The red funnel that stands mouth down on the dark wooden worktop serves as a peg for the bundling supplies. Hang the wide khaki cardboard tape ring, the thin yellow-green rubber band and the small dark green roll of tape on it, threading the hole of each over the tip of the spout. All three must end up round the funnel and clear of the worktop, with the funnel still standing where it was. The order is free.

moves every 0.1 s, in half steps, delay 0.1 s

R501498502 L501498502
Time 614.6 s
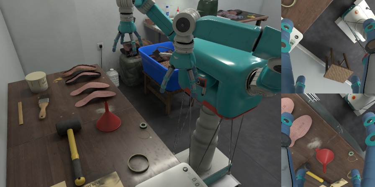C533 R484589489500600500546500411126t500427623i572500623m500572623r428500623e506550557 L534593406500600500453500588126t500573623i573500623m500427623r427500623e599553377

Li502500499r498500499
Li508500496r492500496
R503496500 L503496500i514500492r486500492
Li519500488r481500488
hold
Li511500492r489500492
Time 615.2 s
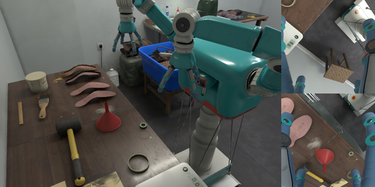C533 R484589490500600500546500411126t500427623i572500623m500572623r428500623e506550557 L534593406500600500453500588126t500573623i585500617m500427623r415500617e599553377

hold
hold
Li502500499r498500499
Ri502500499r498500499
Ri509500496r491500496
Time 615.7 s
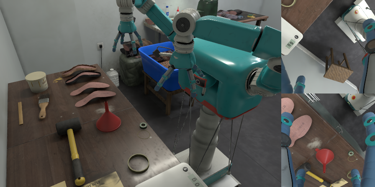C533 R484589489500600500546500411126t500427623i572500623m500572623r428500623e506550557 L534593406500600500453500588126t500573623i596500609m500427623r404500609e599553377

Ri512500494r488500494
Ri519500488r481500488
Ri515500490r485500490
Ri511500492r489500492
Ri507500495r493500495
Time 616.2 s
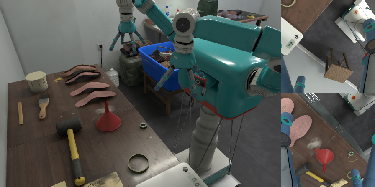C533 R484589489500600500546500411126t500427623i590500614m500572623r410500614e506550557 L534593406500600500453500588126t500573623i596500608m500427623r404500608e599553377

hold
Rt500501500m500499500 Lt500499500m500501500
Rt500509500m500491500 L494506495t500495500m500505500
Rt500512500m500488500 L483518487500504503500
Rt500511500m500489500 L469534473498508504500t500495500m500505500
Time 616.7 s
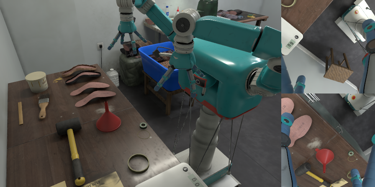C533 R484589490500600500546500411126t500430623i595500610m500570624r405500610e506550557 L533593405500600500453500588126t500571623i596500608m500429623r404500608e599553377

Rt500508499m500490499 L456550463498510504500t500497500m500502500
Rt500506500m500489500 L447562454499510506500t500493502i499500501m500511503r501500501
Rt500505500m500489500 L443566452497510507500t500499500i499500500m500502500r501500500
Rt500506500m500488500 L442566450497512507500t500494502i499500501m500512502r501500501
Rt500507500m500490500 L441566452497512507500t500485502i496500503m500524501r504500503e467536494
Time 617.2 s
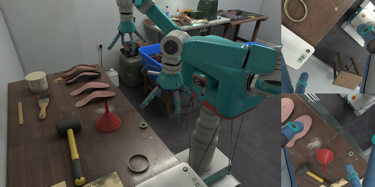C533 R484589489500600500546500411094t500444623i595500610m500552623r405500610e506550557 L521608395496600499461500592111t500563624i596500609m500438625r404500609e592561373

Rt500508500m500496500 L442568453497512507500t500498500i501500500m500503500r499500500e466536497
Rt500508500m500496500 L442566453496512508500t500506498i501500499m500489498r499500499
Rt500508500 L443566452497512510500m500483497
Rt500502500i500500499m500488498r500500499 L443566452499510508500t500506498
Rt500502500i501500499m500499500r499500499 L451568459499510506500
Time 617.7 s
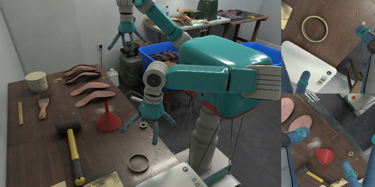C533 R484589489500600500546500411073t500456623i595500610m500543623r405500610e506550557 L505627382490599497472500596110t500563624i595500609m500440625r405500609e582572372

Rt500501500i502500498r498500498 L461572469498508504500
Rt500502500 L476564480498504504500
L491546491
Ri503500497r497500497 L499524498
L501508502
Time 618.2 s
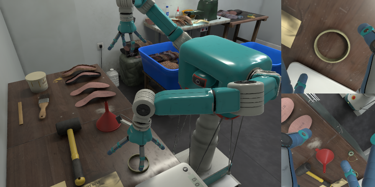C533 R484589489500600500546500411069t500458623i594500611m500541623r406500611e506550557 L495645374487599497478500597116t500565623i596500609m500435623r404500609e575584373

hold
Ri503500497r497500497
hold
hold
hold
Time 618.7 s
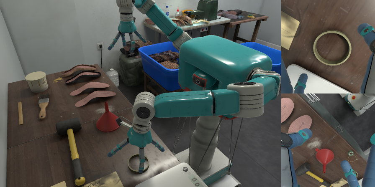C533 R484589489500600500546500411069t500458623i594500610m500541623r406500610e506550557 L495646374486599497478500597116t500565623i596500609m500435623r404500609e575584372

R504496502 L504492502
hold
hold
R501496502
hold
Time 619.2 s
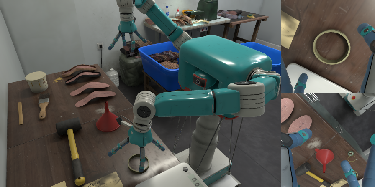C533 R485588490500600500546500411069t500458623i594500610m500541623r406500610e507550557 L496645374486599497478500597116t500565623i596500609m500435623r404500609e575584372

L501498502t500495500m500504500
L504508502t500486500m500512500
L504522502m500512500
L506534501m500512500
L507542503498502501500t500496500m500512500
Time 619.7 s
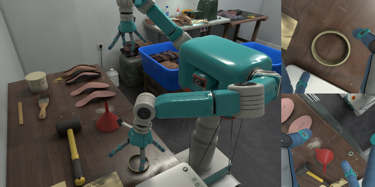C533 R485588490500600500546500411069t500458623i594500610m500541623r406500610e507550557 L496648374486599497478500597096t500554623i596500609m500444623r404500609e575585372

L506538501t500497500m500511500
L503526500500500500500t500496500m500505500
L501512502t500494500m500504500
Lt500502500m500503500
Lt500499500i498500502m500510499r502500502
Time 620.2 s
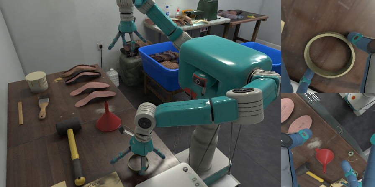C533 R484588490500600500546500411069t500458623i594500610m500541623r406500610e507550557 L497657374487599497478500598078t500547623i596500609m500456623r404500609e575589371

Lt500493499i495500504m500515497r505500504
Lt500490499m500516495
Lt500490499i495500504m500513495r505500504
Lt500490499i495500504r505500504
Li495500504m500511496r505500504
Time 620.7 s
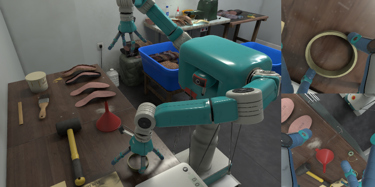C533 R484588490500600500546500411069t500458623i594500610m500541623r406500610e507550557 L497657374486599497478500598072t500548623i591500613m500462621r409500613e575589371

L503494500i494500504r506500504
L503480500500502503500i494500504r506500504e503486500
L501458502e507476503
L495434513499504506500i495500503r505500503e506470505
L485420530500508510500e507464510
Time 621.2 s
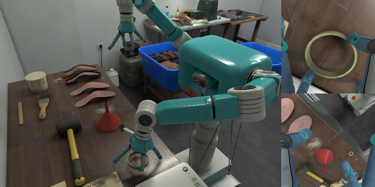C533 R484588490500600500546500411069t500458623i594500610m500541623r406500610e507550557 L497653375485599497479500598072t500547623i584500618m500462620r416500618e576586371

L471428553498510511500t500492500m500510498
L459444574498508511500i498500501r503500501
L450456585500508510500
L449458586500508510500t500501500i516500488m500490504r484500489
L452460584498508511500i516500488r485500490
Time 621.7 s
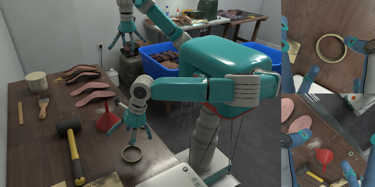C533 R484588490500600500546500411069t500458623i594500610m500541623r406500610e507550557 L487636390476597497487499599056t500540623i580500620m500470619r421500620e572579378

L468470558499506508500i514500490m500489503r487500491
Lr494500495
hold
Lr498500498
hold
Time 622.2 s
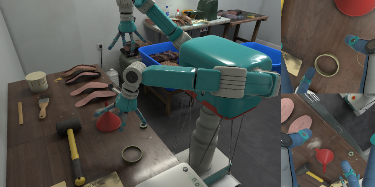C533 R485588490500600500546500411069t500458623i594500610m500541623r406500610e507550557 L480631401471596498491499600071t500543623i596500608m500458623r405500610e566578386

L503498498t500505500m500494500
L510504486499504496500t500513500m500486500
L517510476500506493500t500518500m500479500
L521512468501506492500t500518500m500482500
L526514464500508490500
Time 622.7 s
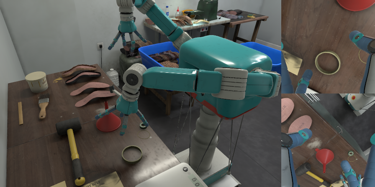C533 R484588490500600500546500411069t500458623i594500610m500541623r406500610e507550557 L482632399473596498493500600094t500554623i596500609m500446623r404500609e567579384

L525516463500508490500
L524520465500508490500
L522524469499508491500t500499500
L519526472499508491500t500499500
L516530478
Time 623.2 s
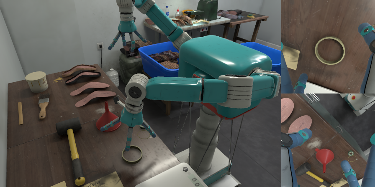C533 R484588490500600500546500411069t500458623i594500610m500541623r406500610e507550557 L488638389482598500501500600116t500565623i596500609m500436623r404500609e570582379

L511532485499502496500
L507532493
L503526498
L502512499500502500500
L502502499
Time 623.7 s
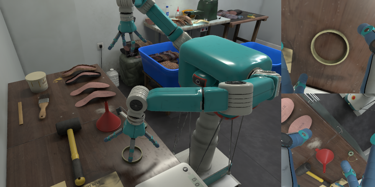C533 R484588490500600500546500411069t500458623i594500610m500541623r406500610e507550557 L490647385486599500503500600115t500564623i596500609m500436623r404500609e570586377

hold
hold
L501516502t500495500m500505500
L504534502t500488500m500512500
L504540502m500512500
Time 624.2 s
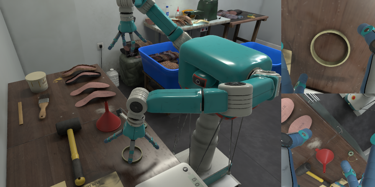C533 R485588490500600500546500411069t500458623i594500610m500541623r406500610e507550557 L490649385486599500504500600114t500563623i596500609m500436623r404500609e570588376

L501534502t500492500m500512500
L501520502t500496500m500512500
Lt500496500m500505500
Lt500495500m500505500
Lt500493500m500504500
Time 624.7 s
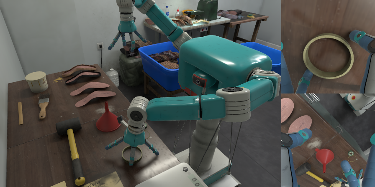C533 R484588490500600500546500411069t500458623i594500610m500541623r406500610e507550557 L491657385486599500504500600084t500551623i596500609m500453623r404500609e569591376

Lt500502500
Lt500499500i499500501m500509499r502500502
Lt500496500i500500499m500502500r499500500
Lt500496500
Lt500498500m500503500
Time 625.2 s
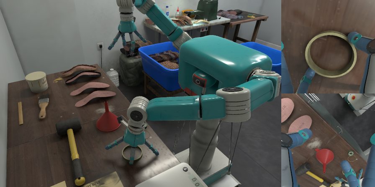C533 R484588490500600500546500411069t500458623i594500610m500541623r406500610e507550557 L491657385486599500504500600075t500548623i596500609m500459623r404500609e569591376

Lt500497500i499500500m500512498r502500502
L503494500t500493499i498500502m500517496r505500504
L503476500501498502500t500492499i496500503m500515497r507500505
L501452502t500489499i496500503m500513497r506500505
L497424507501500504500i496500503m500512497r505500504
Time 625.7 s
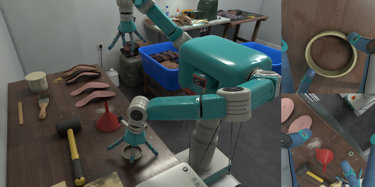C533 R484588490500600500546500411069t500458623i594500610m500541623r406500610e507550557 L491655385486599501503500600072t500547623i590500614m500461622r409500613e570590375

L493408517500500507500i495500503r506500504e505450514
L479410540500500510500r504500503e494454526
L464424563500498510500
L454444580500498510500i496500502r503500501
L447454587501498512500i495500503r501500500
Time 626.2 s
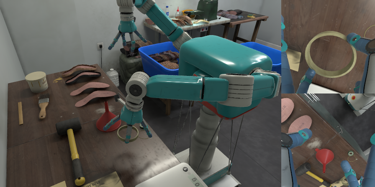C533 R485588490500600500546500411069t500458623i594500610m500541623r406500610e507550557 L486634393479598501503500600072t500546623i584500618m500461622r415500617e569580381

L448460589499498513500
L448460589499498513500i496500502r504500502
L446460590501500512500
L448466589501500512500r506500503
L454484580501498512500i498500501m500513497r504500502
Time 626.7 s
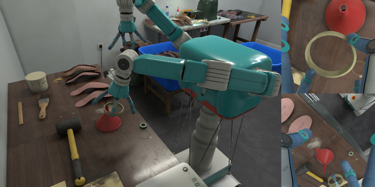C533 R485588490500600500546500411069t500458623i594500610m500541623r406500610e507550557 L471623417469595501501500600072t500546623i578500621m500461622r419500619e558578400

L463508566500498510500
L480540537i498500501r503500501
L495566511
L502574499
L503568500
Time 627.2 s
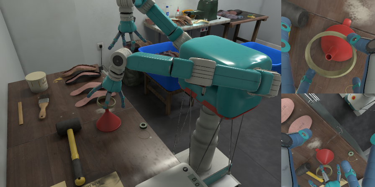C533 R484588490500600500546500411069t500458623i594500610m500541623r406500610e507550557 L462630431463593500500500600072t500546623i576500622m500461622r425500622e552584411

L503552500
L503536500
L502516499
L503504500
hold
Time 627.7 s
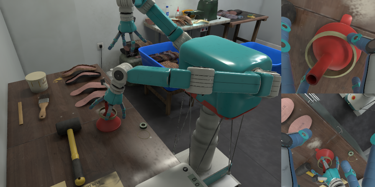C533 R484588490500600500546500411069t500458623i594500610m500541623r406500610e507550557 L463643430463593501501499600072t500546623i576500622m500461622r425500622e552589408

hold
Lt500493499m500509498
Lt500498500m500503500
Lt500501500m500499501
Lt500502500m500498501
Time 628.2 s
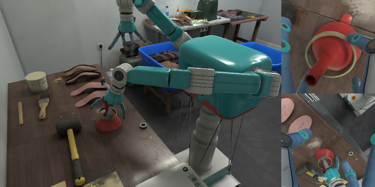C533 R484588490500600500546500411069t500458623i594500610m500541623r406500610e507550557 L463643430463593501501499600073t500546623i576500622m500460622r425500622e552589408

Lt500503501m500497501
Lt500503501m500497501
Lt500503500i503500499m500496500r497500499
Lt500504499i511500494m500490500r488500494
Li512500493r486500492
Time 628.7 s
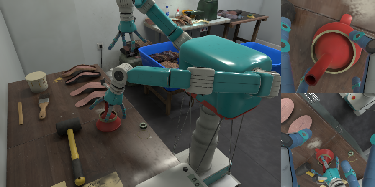C533 R484588490500600500546500411069t500458623i594500610m500541623r406500610e507550557 L463643430463593501501499600081t500551624i576500622m500456623r425500622e552589408

Lt500501500i510500493m500493500r485500490
Li509500493r489500492
Li509500493m500498500r492500494
L501494502
L501482502t500501500i505500496
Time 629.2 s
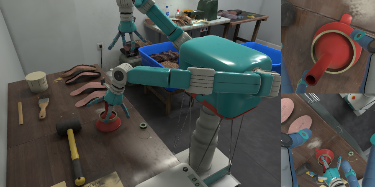C533 R484588490500600500546500411069t500458623i594500610m500541623r406500610e507550557 L463643430463593501501499600092t500553624i591500612m500447623r406500611e552589408

L501464502r499500499
L503440500
L503422500t500500499
L513422501
L524430503
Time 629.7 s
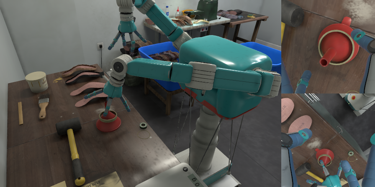C533 R484588490500600500546500411069t500458623i594500610m500541623r406500610e507550557 L463632430463593501501500600094t500554624i596500609m500447623r404500609e552584410

L527450500
L524470500e519470482
L516486501
hold
L503498500
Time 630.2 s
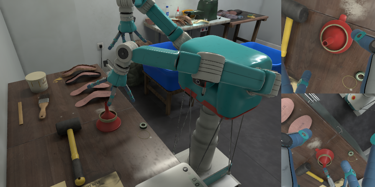C533 R485588490500600500546500411069t500458623i594500610m500541623r406500610e507550557 L468621430463593501500500600093t500554623i596500609m500447623r404500609e557576406

hold
Lt500496500m500503499
L504500499500494500500t500488499m500511499
L509504496502486499500m500512498
L514508492505476497500t500492498m500513495
L517512490507468495500t500496498m500513490
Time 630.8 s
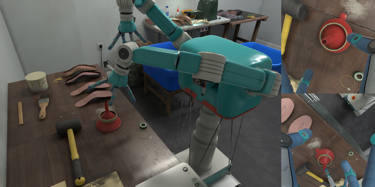C533 R484588490500600500546500411069t500458623i594500610m500541623r406500610e507550557 L469622430463593499495499600076t500544622i596500609m500455622r404500609e557575406

L519514489507464495500t500493495m500513490
L521514488507464495500t500489491m500511493
L521514488508462494500t500487491m500511497
L521514488508462494500m500511499
L521516488508464494500t500495498m500513500
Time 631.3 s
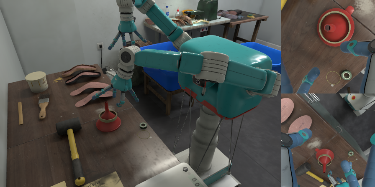C533 R485588490500600500546500411069t500458623i594500610m500541623r406500610e507550557 L474626426468595494463493593044t500531613i596500609m500473612r404500609e558574403

L521514488507464495500t500497500m500505500
L521516488505464494500t500497500m500506500
L521514488507464493500t500496500
L519514489508462494500t500495500
L520514486507462495500t500494500
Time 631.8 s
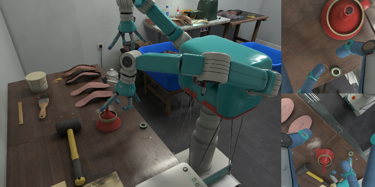C533 R484588490500600500546500411069t500458623i594500610m500541623r406500610e507550557 L479631423476597491434491574026t500524611i596500609m500484612r404500609e559574401

L520516486507464495500t500495500
L521514488507464495500t500495500
L521514488508464494500t500495500
L521514488508464494500t500498498i499500501m500505497e504496495
L521516488507462495500t500498500i501500500m500501500e504496495
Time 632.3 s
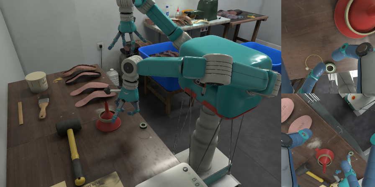C533 R484588490500600500546500411069t500458623i594500610m500541623r406500610e507550557 L484636419484598491412490546017t500516611i596500609m500486612r404500609e560574398

L519514489507462495500
L520514486508464494500
L520514486508464494500
L521516488505464494500m500499500
L521516488505464494500
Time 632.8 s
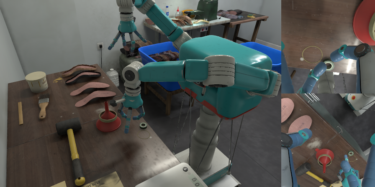C533 R484588490500600500546500411069t500458623i594500610m500541623r406500610e507550557 L489641415492599494401493512013t500514611i595500609m500487611r404500609e562575396

L520514486508464494500
L520516486508464494500
L519532489507466495500
L516544491505470497500
L510546493503482498500
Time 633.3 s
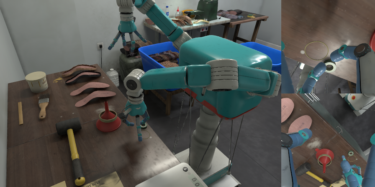C533 R485588490500600500546500411069t500458623i594500610m500541623r406500610e507550557 L495649412499600499403499476014t500514611i595500610m500486611r404500609e563577391

L505538497502492499500
L501520502
hold
hold
L503496500
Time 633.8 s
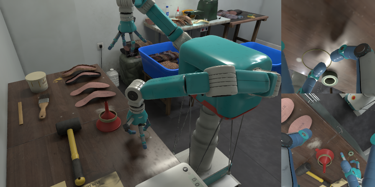C533 R485588490500600500546500411069t500458623i594500610m500541623r406500610e507550557 L496656411500600500405500470014t500514611i595500610m500486611r404500609e562580390

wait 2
L502500499
L500504497
L502508496
L503508498
L503506498
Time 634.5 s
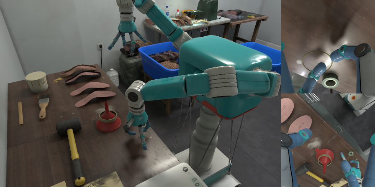C533 R484588490500600500546500411069t500458623i594500610m500541623r406500610e507550557 L496657410500600500405500470014t500514611i595500610m500486611r404500609e562581390

L502506499
L502508499
L503508500
L503506500
L501506502
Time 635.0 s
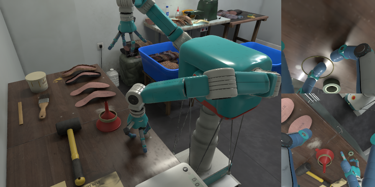C533 R484588490500600500546500411069t500458623i594500610m500541623r406500610e507550557 L496660410500600500405500470014t500514611i595500610m500486611r404500609e562582389

L501508502
L500508500
L503496500
hold
hold
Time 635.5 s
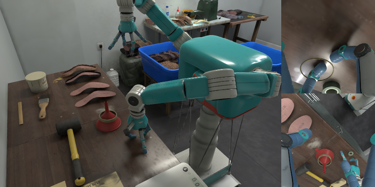C533 R485588490500600500546500411069t500458623i594500610m500541623r406500610e507550557 L496661410500600500405500470013t500513611i595500610m500487610r404500609e562583389

hold
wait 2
L500502500t500495500m500505500
L500506500
hold
Lt500496501m500504501
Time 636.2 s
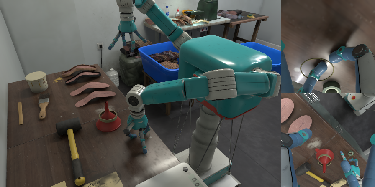C533 R485588490500600500546500411069t500458623i594500610m500541623r406500610e507550557 L496661410499600500405500470006t500510610i595500610m500490610r404500609e562583389

Lt500496501m500504501
L503504500
Lt500496501m500504501
Lt500496501m500504502
Lt500496500m500505502
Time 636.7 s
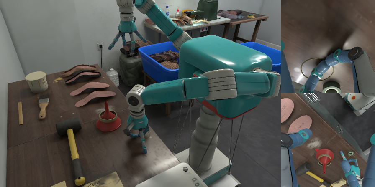C533 R485588490500600500546500411069t500458623i594500610m500541623r406500610e507550557 L496661410499600500405499470000t500504610i595500610m500495610r404500609e562583389

Lt500498499i501500499m500504498
Lt500495496i498500501m500508494r504500504
L503506500t500494495i495500504r505500504
L503490500i494500505r505500504
L503466500498500501500i494500504r505500504
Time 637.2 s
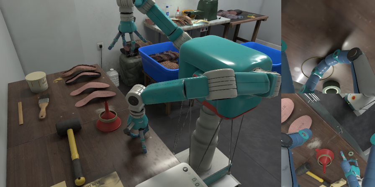C533 R485588490500600500546500411069t500458623i594500610m500541623r406500610e507550557 L496660410499600500405499470000t500504612i592500612m500495612r406500611e562583389

L501432502498502504500i495500503r505500504
L504410502499502506500i497500502r506500504
L502400503i494500503r506500504
L500394503499500506500i494500503r506500504
L492394506499500508500i495500503r506500503
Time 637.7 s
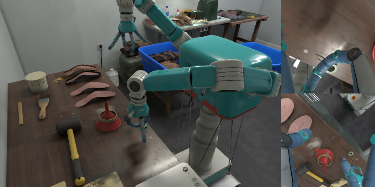C533 R485588490500600500546500411069t500458623i594500610m500541623r406500610e507550557 L496640410496600499405496471000t500504612i583500618m500495612r415500617e567571390

L485398510497500512500i495500503
L468406518494502516500i495500502
L453414527492502520500i497500501r504500502
L436434534491502526500r504500502
L425452539491504531500i499500500
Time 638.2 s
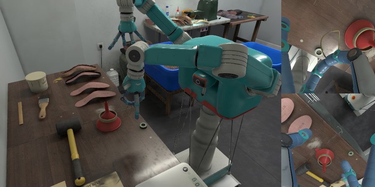C533 R485588490500600500546500411069t500458623i594500610m500541623r406500610e507550557 L489617413484599495406483472000t500504612i576500622m500495612r421500620e567565396

L417472542490504534500
L414488545491502536500
L415500543492502533500
L422504539492502530500
L442502529492502523500
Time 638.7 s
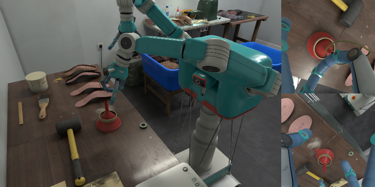C533 R484588490500600500546500411069t500458623i594500610m500541623r406500610e507550557 L466611424455589488414454477000t500504612i575500622m500495612r424500622e559568411

L462500520494502516500
L483498510
hold
hold
hold
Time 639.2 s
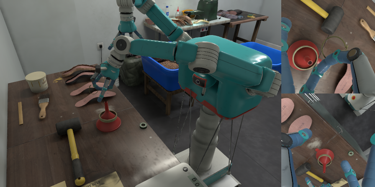C533 R484588490500600500546500411069t500458623i594500610m500541623r406500610e507550557 L456611429445582486420443480000t500504612i575500622m500495612r424500622e555573418

hold
hold
hold
hold
hold
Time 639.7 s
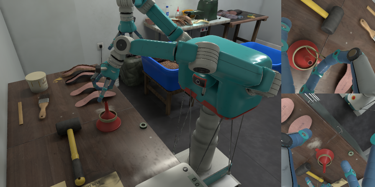C533 R484588490500600500546500411069t500458623i594500610m500541623r406500610e507550557 L456611429445582486420443480000t500504612i575500622m500495612r424500622e555572418

hold
hold
hold
hold
hold
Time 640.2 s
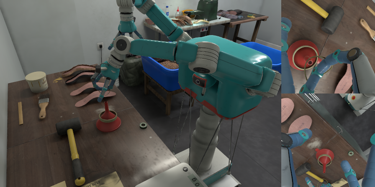C533 R484588490500600500546500411069t500458623i594500610m500541623r406500610e507550557 L456611429445582486420443480000t500504612i575500622m500495612r424500622e555572418

hold
hold
hold
hold
hold
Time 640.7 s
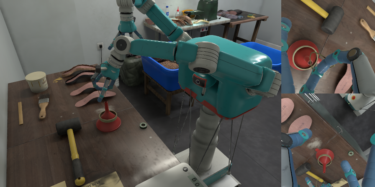C533 R484588490500600500546500411069t500458623i594500610m500541623r406500610e507550557 L456611429445582486420443480000t500504612i575500622m500495612r424500622e555572418

hold
hold
hold
hold
hold
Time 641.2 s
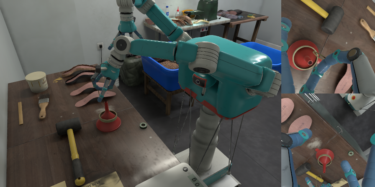C533 R484588490500600500546500411069t500458623i594500610m500541623r406500610e507550557 L456611429445582486420443480000t500504612i575500622m500495612r424500622e555572418

hold
hold
hold
hold
hold
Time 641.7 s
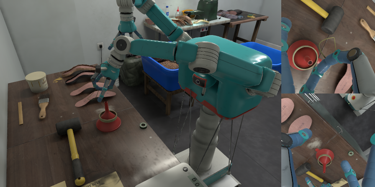C533 R484588490500600500546500411069t500458623i594500610m500541623r406500610e507550557 L456611429445582486420443480000t500504612i575500622m500495612r424500622e555572418

hold
hold
hold
hold
hold
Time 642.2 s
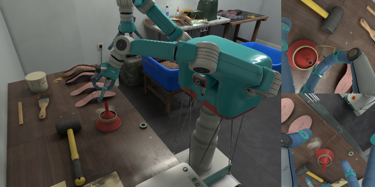C533 R484588490500600500546500411069t500458623i594500610m500541623r406500610e507550557 L456611429445582486420443480000t500504612i575500622m500495612r424500622e555572418

hold
hold
hold
hold
hold
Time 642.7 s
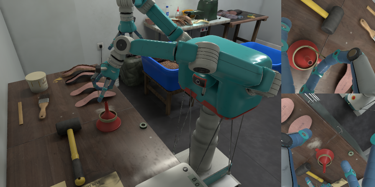C533 R484588490500600500546500411069t500458623i594500610m500541623r406500610e507550557 L456611429445582486420443480000t500504612i575500622m500495612r424500622e555572418

hold
hold
hold
hold
hold
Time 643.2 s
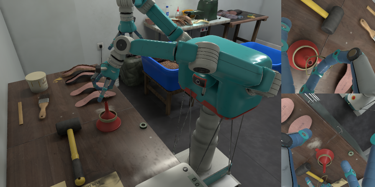C533 R484588490500600500546500411069t500458623i594500610m500541623r406500610e507550557 L456611429445582486420443480000t500504612i575500622m500495612r424500622e555572418

L501516502
L504534502e504498492
L511546502501498502500e507492483
L523544505
L541532510
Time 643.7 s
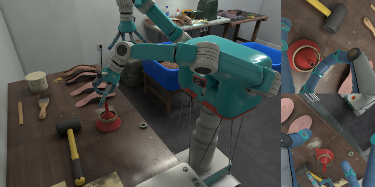C533 R484588490500600500546500411069t500458623i594500610m500541623r406500610e507550557 L457618429444582486421442479000t500504612i575500622m500495612r424500622e556572416

L554514513
L558508515
L553518516
L537534510
L522546506
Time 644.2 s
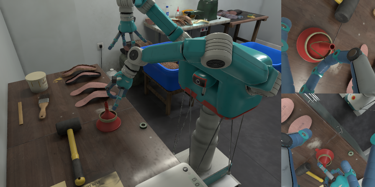C533 R485588490500600500546500411069t500458623i594500610m500541623r406500610e507550557 L469625432444581486421442479000t500504612i575500622m500495612r424500622e563563410

L511552502
L504552502
L501544502
L500532500
L500516500
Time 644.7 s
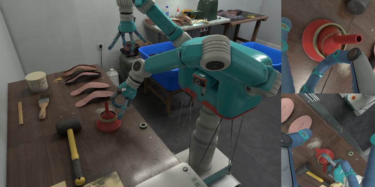C533 R484588490500600500546500411069t500458623i594500610m500541623r406500610e507550557 L472638433444582486421442479000t500504612i575500622m500495612r424500622e561565410

hold
hold
hold
Lt500495496i502500499m500506495r498500499
Lt500502498i508500496m500500498r490500495
Lt500508499i516500491m500493499r488500493
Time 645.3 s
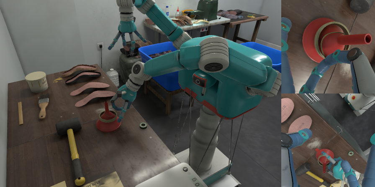C533 R484588490500600500546500411069t500458623i594500610m500541623r406500610e507550557 L472641433444582486421442479000t500504612i575500621m500495611r424500622e560566410

Lt500511499i515500491m500490500r486500491
Lt500508500i511500493r489500492
Li508500494r490500493
hold
hold
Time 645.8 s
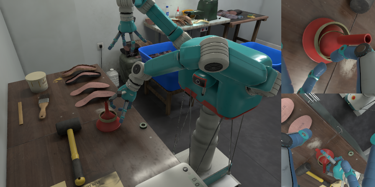C533 R484588490500600500546500411069t500458623i594500610m500541623r406500610e507550557 L472641433444582486421442479014t500514611i593500611m500486611r407500611e560566410

hold
Li501500499r498500498
L511496502r498500498
L525492507
L540478511500500497500
L549458514501500492500
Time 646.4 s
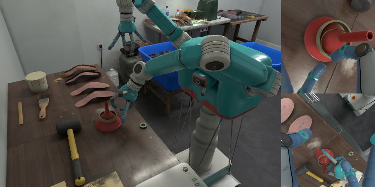C533 R484588490500600500546500411069t500458623i594500610m500541623r406500610e507550557 L474640434444582486421442479016t500514611i596500609m500486611r405500610e561565410

L548442512504500485500
L540432511505500479500
L529438509505500479500
L520452508504502485500
L512472503503500490500
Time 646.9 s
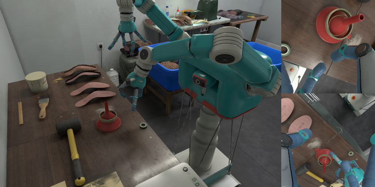C533 R485588490500600500546500411069t500458623i594500610m500541623r406500610e507550557 L485627437456589489414454477016t500515611i596500609m500486611r405500610e568557406

L506486501
hold
hold
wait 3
L500500500
hold
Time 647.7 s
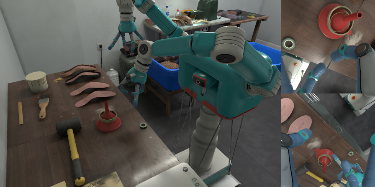C533 R484588490500600500546500411069t500458623i594500610m500541623r406500610e507550557 L487623437460591490412458477016t500515611i596500609m500486611r405500610e568557406

hold
hold
L521494502499500498500e513486501
L542494504499500496500e524476495
L565490505501500494500
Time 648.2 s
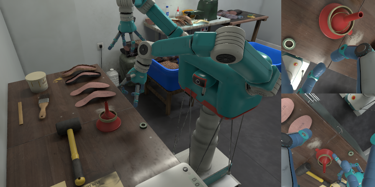C533 R484588490500600500546500411069t500458623i594500610m500541623r406500610e507550557 L488624437460591489412459477016t500515611i596500609m500486611r405500610e569556406

R503498498 L585488505504500492500
R505508487498492501500 L598488506503500490500
R510520473498484501500 L601490507502500489500
R516534454498476501500 L601490507502500489500
R519546437497468502500 L602488505502500489500
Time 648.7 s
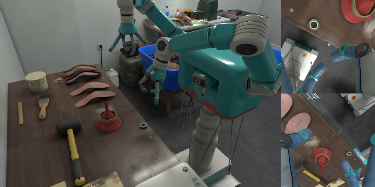C533 R486592485499600499553499415069t500458623i594500610m500541623r406500610e505552553 L513621439468594492409466476016t500515611i596500609m500486611r405500610e584546398

R522552430495464503500e488514452 L602488505502500489500e558474481
R523552429494464502500e490514448 L602490508503500488500e556478482
R522552430496464501500 L602490508503500488500e555482480
R522552428495462503500 L601488507502500489500
R521554426495462503500 L595490506502500489500
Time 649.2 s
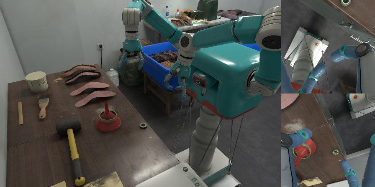C533 R491606466499600495578498438069t500458623i594500610m500541623r406500610e502557539 L541619440477597494406476475016t500515611i596500609m500486611r405500610e600540393

R522554428494462502500 L586490507501500492500
R520554429494462502500e496530439 L565492505503500493500
R520552429495462503500 L543494501501500494500
R522554428495464503500 L521496502
R522554428496464501500
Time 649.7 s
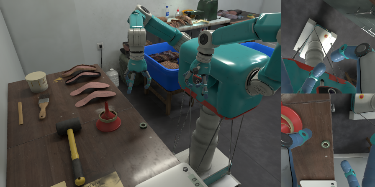C533 R496620448498600491594499466069t500458623i594500610m500541623r406500610e500564525 L558618441483598495405482475016t500515611i596500609m500486611r405500610e608539390

R520554429496462501500 L501498502
R520556429494464502500e513544436
R520564439495468503500
R515568452497474502500
R509558471497486502500
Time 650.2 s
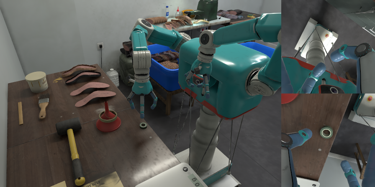C533 R501637429500599487600499499069t500458623i594500610m500541623r406500610e503577508 L559618441483598495405483475016t500515611i596500609m500486611r405500610e608539390

R503542488498494501500
R502520499
hold
hold
hold
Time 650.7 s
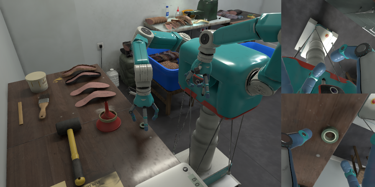C533 R502647425501599487600500507069t500458623i594500610m500541623r406500610e503583504 L559618441483598495405483475016t500515611i596500609m500486611r405500610e608539390

hold
R501516504t500504500i502500498m500496500r498500498
R499536508498500501500t500512500m500488500e492510506
R497544507t500512500m500488500e493512505
R498536504t500513500m500487500
R501522502t500512500m500487500
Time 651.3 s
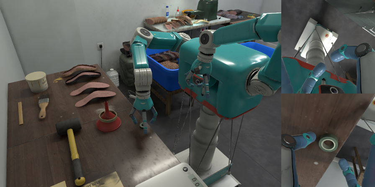C533 R501654426500599486600500507049t500469623i594500611m500532623r406500611e501586504 L559618441483598495405483475016t500515611i596500609m500486611r405500610e608539390

Rt500504498i502500498m500494498r498500498
Rt500503500i503500497m500497500r497500497
Rt500502499m500497499
Rt500506499i502500498m500492498r498500498
Rt500501500i503500497m500499500r497500497
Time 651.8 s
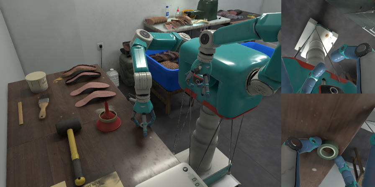C533 R501656426500599486600500507032t500477623i593500611m500523623r407500611e501587504 L559618441483598495405483475016t500515611i596500609m500486611r405500610e608539390

Rt500503499i503500498m500495498r497500498
Rt500506497i501500500m500491496r499500500
Rt500509496i497500502m500487494r503500502
Ri494500505m500488495r506500505
R501494502499502498500i494500505r506500505
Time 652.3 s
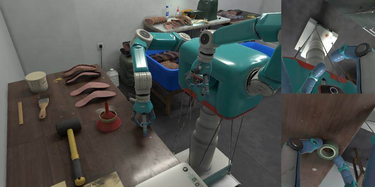C533 R501656426500599486600500507028t500479622i593500612m500521622r407500612e501587504 L559618441483598495405483475016t500515611i596500609m500486611r405500610e608539390

R501478502499504498500i496500503r504500503
R501456502500506500500
R500430500498508501500
R498410501498512501500
R484402502498520501500e516450508
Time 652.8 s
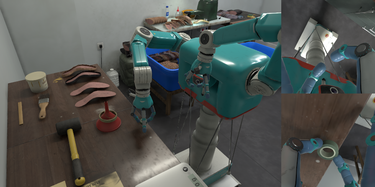C533 R501648426500599485600500502028t500479622i586500617m500521622r414500617e501583505 L559618441483598495405483475016t500515611i596500609m500486611r405500610e608539390

R468408503498528501500
R452432502498534501500
R440456501497536500500
R432472502497536500500
R432478502498536501500
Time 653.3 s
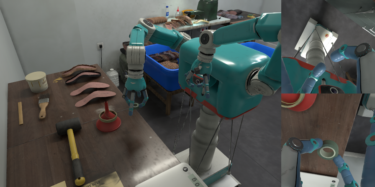C533 R491628426496599484597500476028t500479622i585500617m500521622r415500617e504575507 L559618441483598495405483475016t500515611i596500609m500486611r405500610e608539390

R435480502497536502500
R435480502497536502500
R435482502498534501500
R441484500498532501500
R456486500497524502500
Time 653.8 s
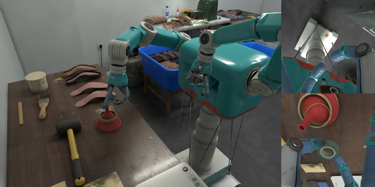C533 R472623427490598484584500445028t500479622i585500617m500521622r415500617e506578502 L559618441483598495405483475016t500515611i596500609m500486611r405500610e608539390

R471490501498516501500
R487494502
R497496500
hold
hold
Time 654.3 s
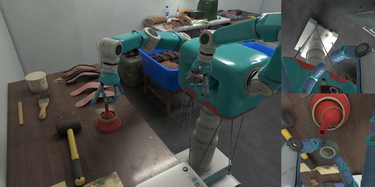C533 R465621427487598484576499435028t500479622i585500617m500521622r415500617e510583495 L559618441483598495405483475016t500515611i596500609m500486611r405500610e608539390

R492498516500500503500
R482500530e466476549
R484508529498500501500e471482543
R492516516
R497518507
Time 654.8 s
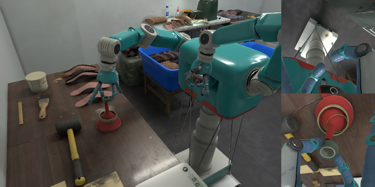C533 R462623432486598484576500435028t500479622i585500617m500521622r415500617e504579503 L559618441483598495405483475016t500515611i596500609m500486611r405500610e608539390

R500518503
R501520502
R503524500502500499500
R500530500503500498500
R500532500504500495500
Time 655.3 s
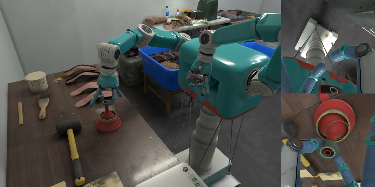C533 R461629432486598484576500435028t500479622i585500617m500521622r415500617e503581505 L559617441483598495405482475016t500515611i596500609m500486611r405500610e608539390

R502530499504500495500
R503526500503500498500
R501514502
R501504502
hold
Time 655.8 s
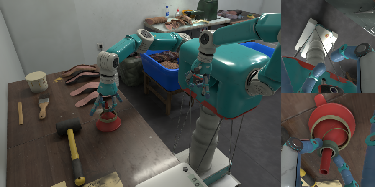C533 R461637432489599487576500435028t500479622i585500617m500521622r415500617e502586502 L559618441483598495405483475016t500515611i596500609m500486611r405500610e608539390

hold
Rt500506497i499500500m500492497r501500500
Rt500502499i499500500m500497499r501500500
Rt500499500i501500500m500501500r499500500
Rt500498500i500500501m500502500r500500501
Rt500497500i499500501m500503500r501500501
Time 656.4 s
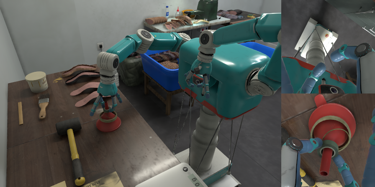C533 R461637432489599487576500435030t500478622i584500618m500522622r416500618e502586502 L559618441483598495405483475016t500515611i596500609m500486611r405500610e608539390

Rt500496500i500500501m500504500r500500501
Rt500488500i505500496m500512500r495500496
Rt500483501i510500493m500517501r490500493
Ri510500492r490500492
Ri507500494r493500494
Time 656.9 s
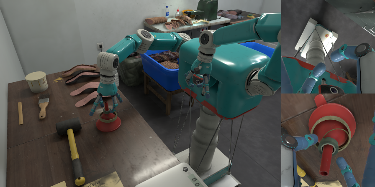C533 R461637432489599487576500435052t500466623i588500615m500532623r412500615e502586502 L559618441483598495405483475016t500515611i596500609m500486611r405500610e608539390

Ri505500496r495500496
Rm500502500
hold
hold
R501494502
R500478500
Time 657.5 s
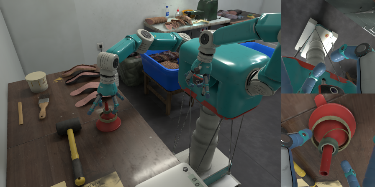C533 R461637432489599487576500435069t500459623i596500609m500541623r404500609e502586502 L559618441483598495405483475016t500515611i596500609m500486611r405500610e608539390

R503458500
R509438506
R513422515e510456507
R524428530e496440540 Le501496502
R539444544502500499500
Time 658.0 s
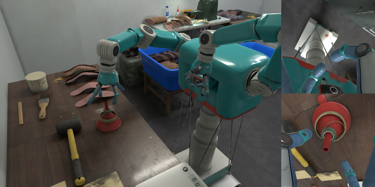C533 R464622435489599487576500435069t500459623i596500609m500541623r404500609e504577506 L559618441483598495405483475016t500515611i596500609m500486611r405500610e609539390

R548450557
R555456566
R558458567e494444588
R555460564e502450578
R546466553
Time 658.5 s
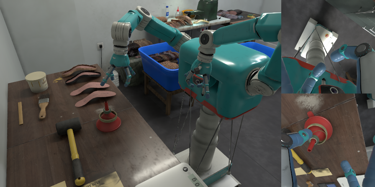C533 R477611450489599487576500435069t500459623i596500609m500541623r404500609e501564525 L559618441483598495405483475016t500515611i596500609m500486611r405500610e609539390

R531476537
R518486522
R509492509
R504496502
hold
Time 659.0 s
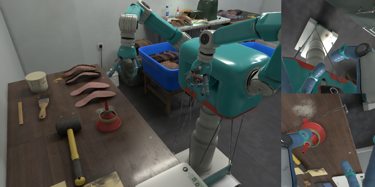C533 R482607457490599487576500435069t500459623i596500609m500541623r404500609e501558535 L559618441483598495405483475016t500515611i596500609m500486611r405500610e608538390

hold
hold
hold
hold
hold
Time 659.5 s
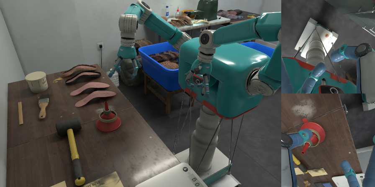C533 R482607457490599488576500435069t500459623i596500609m500541623r404500609e501558534 L559618441483598495405483475016t500515611i596500609m500486611r405500610e608538390

hold
hold
hold
hold
hold
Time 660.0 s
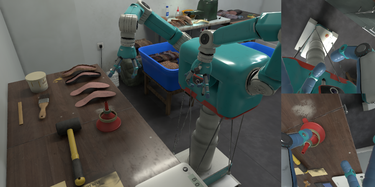C533 R482607457490599488576500435069t500459623i596500609m500541623r404500609e501558534 L559618441483598495405483475016t500515611i596500609m500486611r405500610e608538390

done
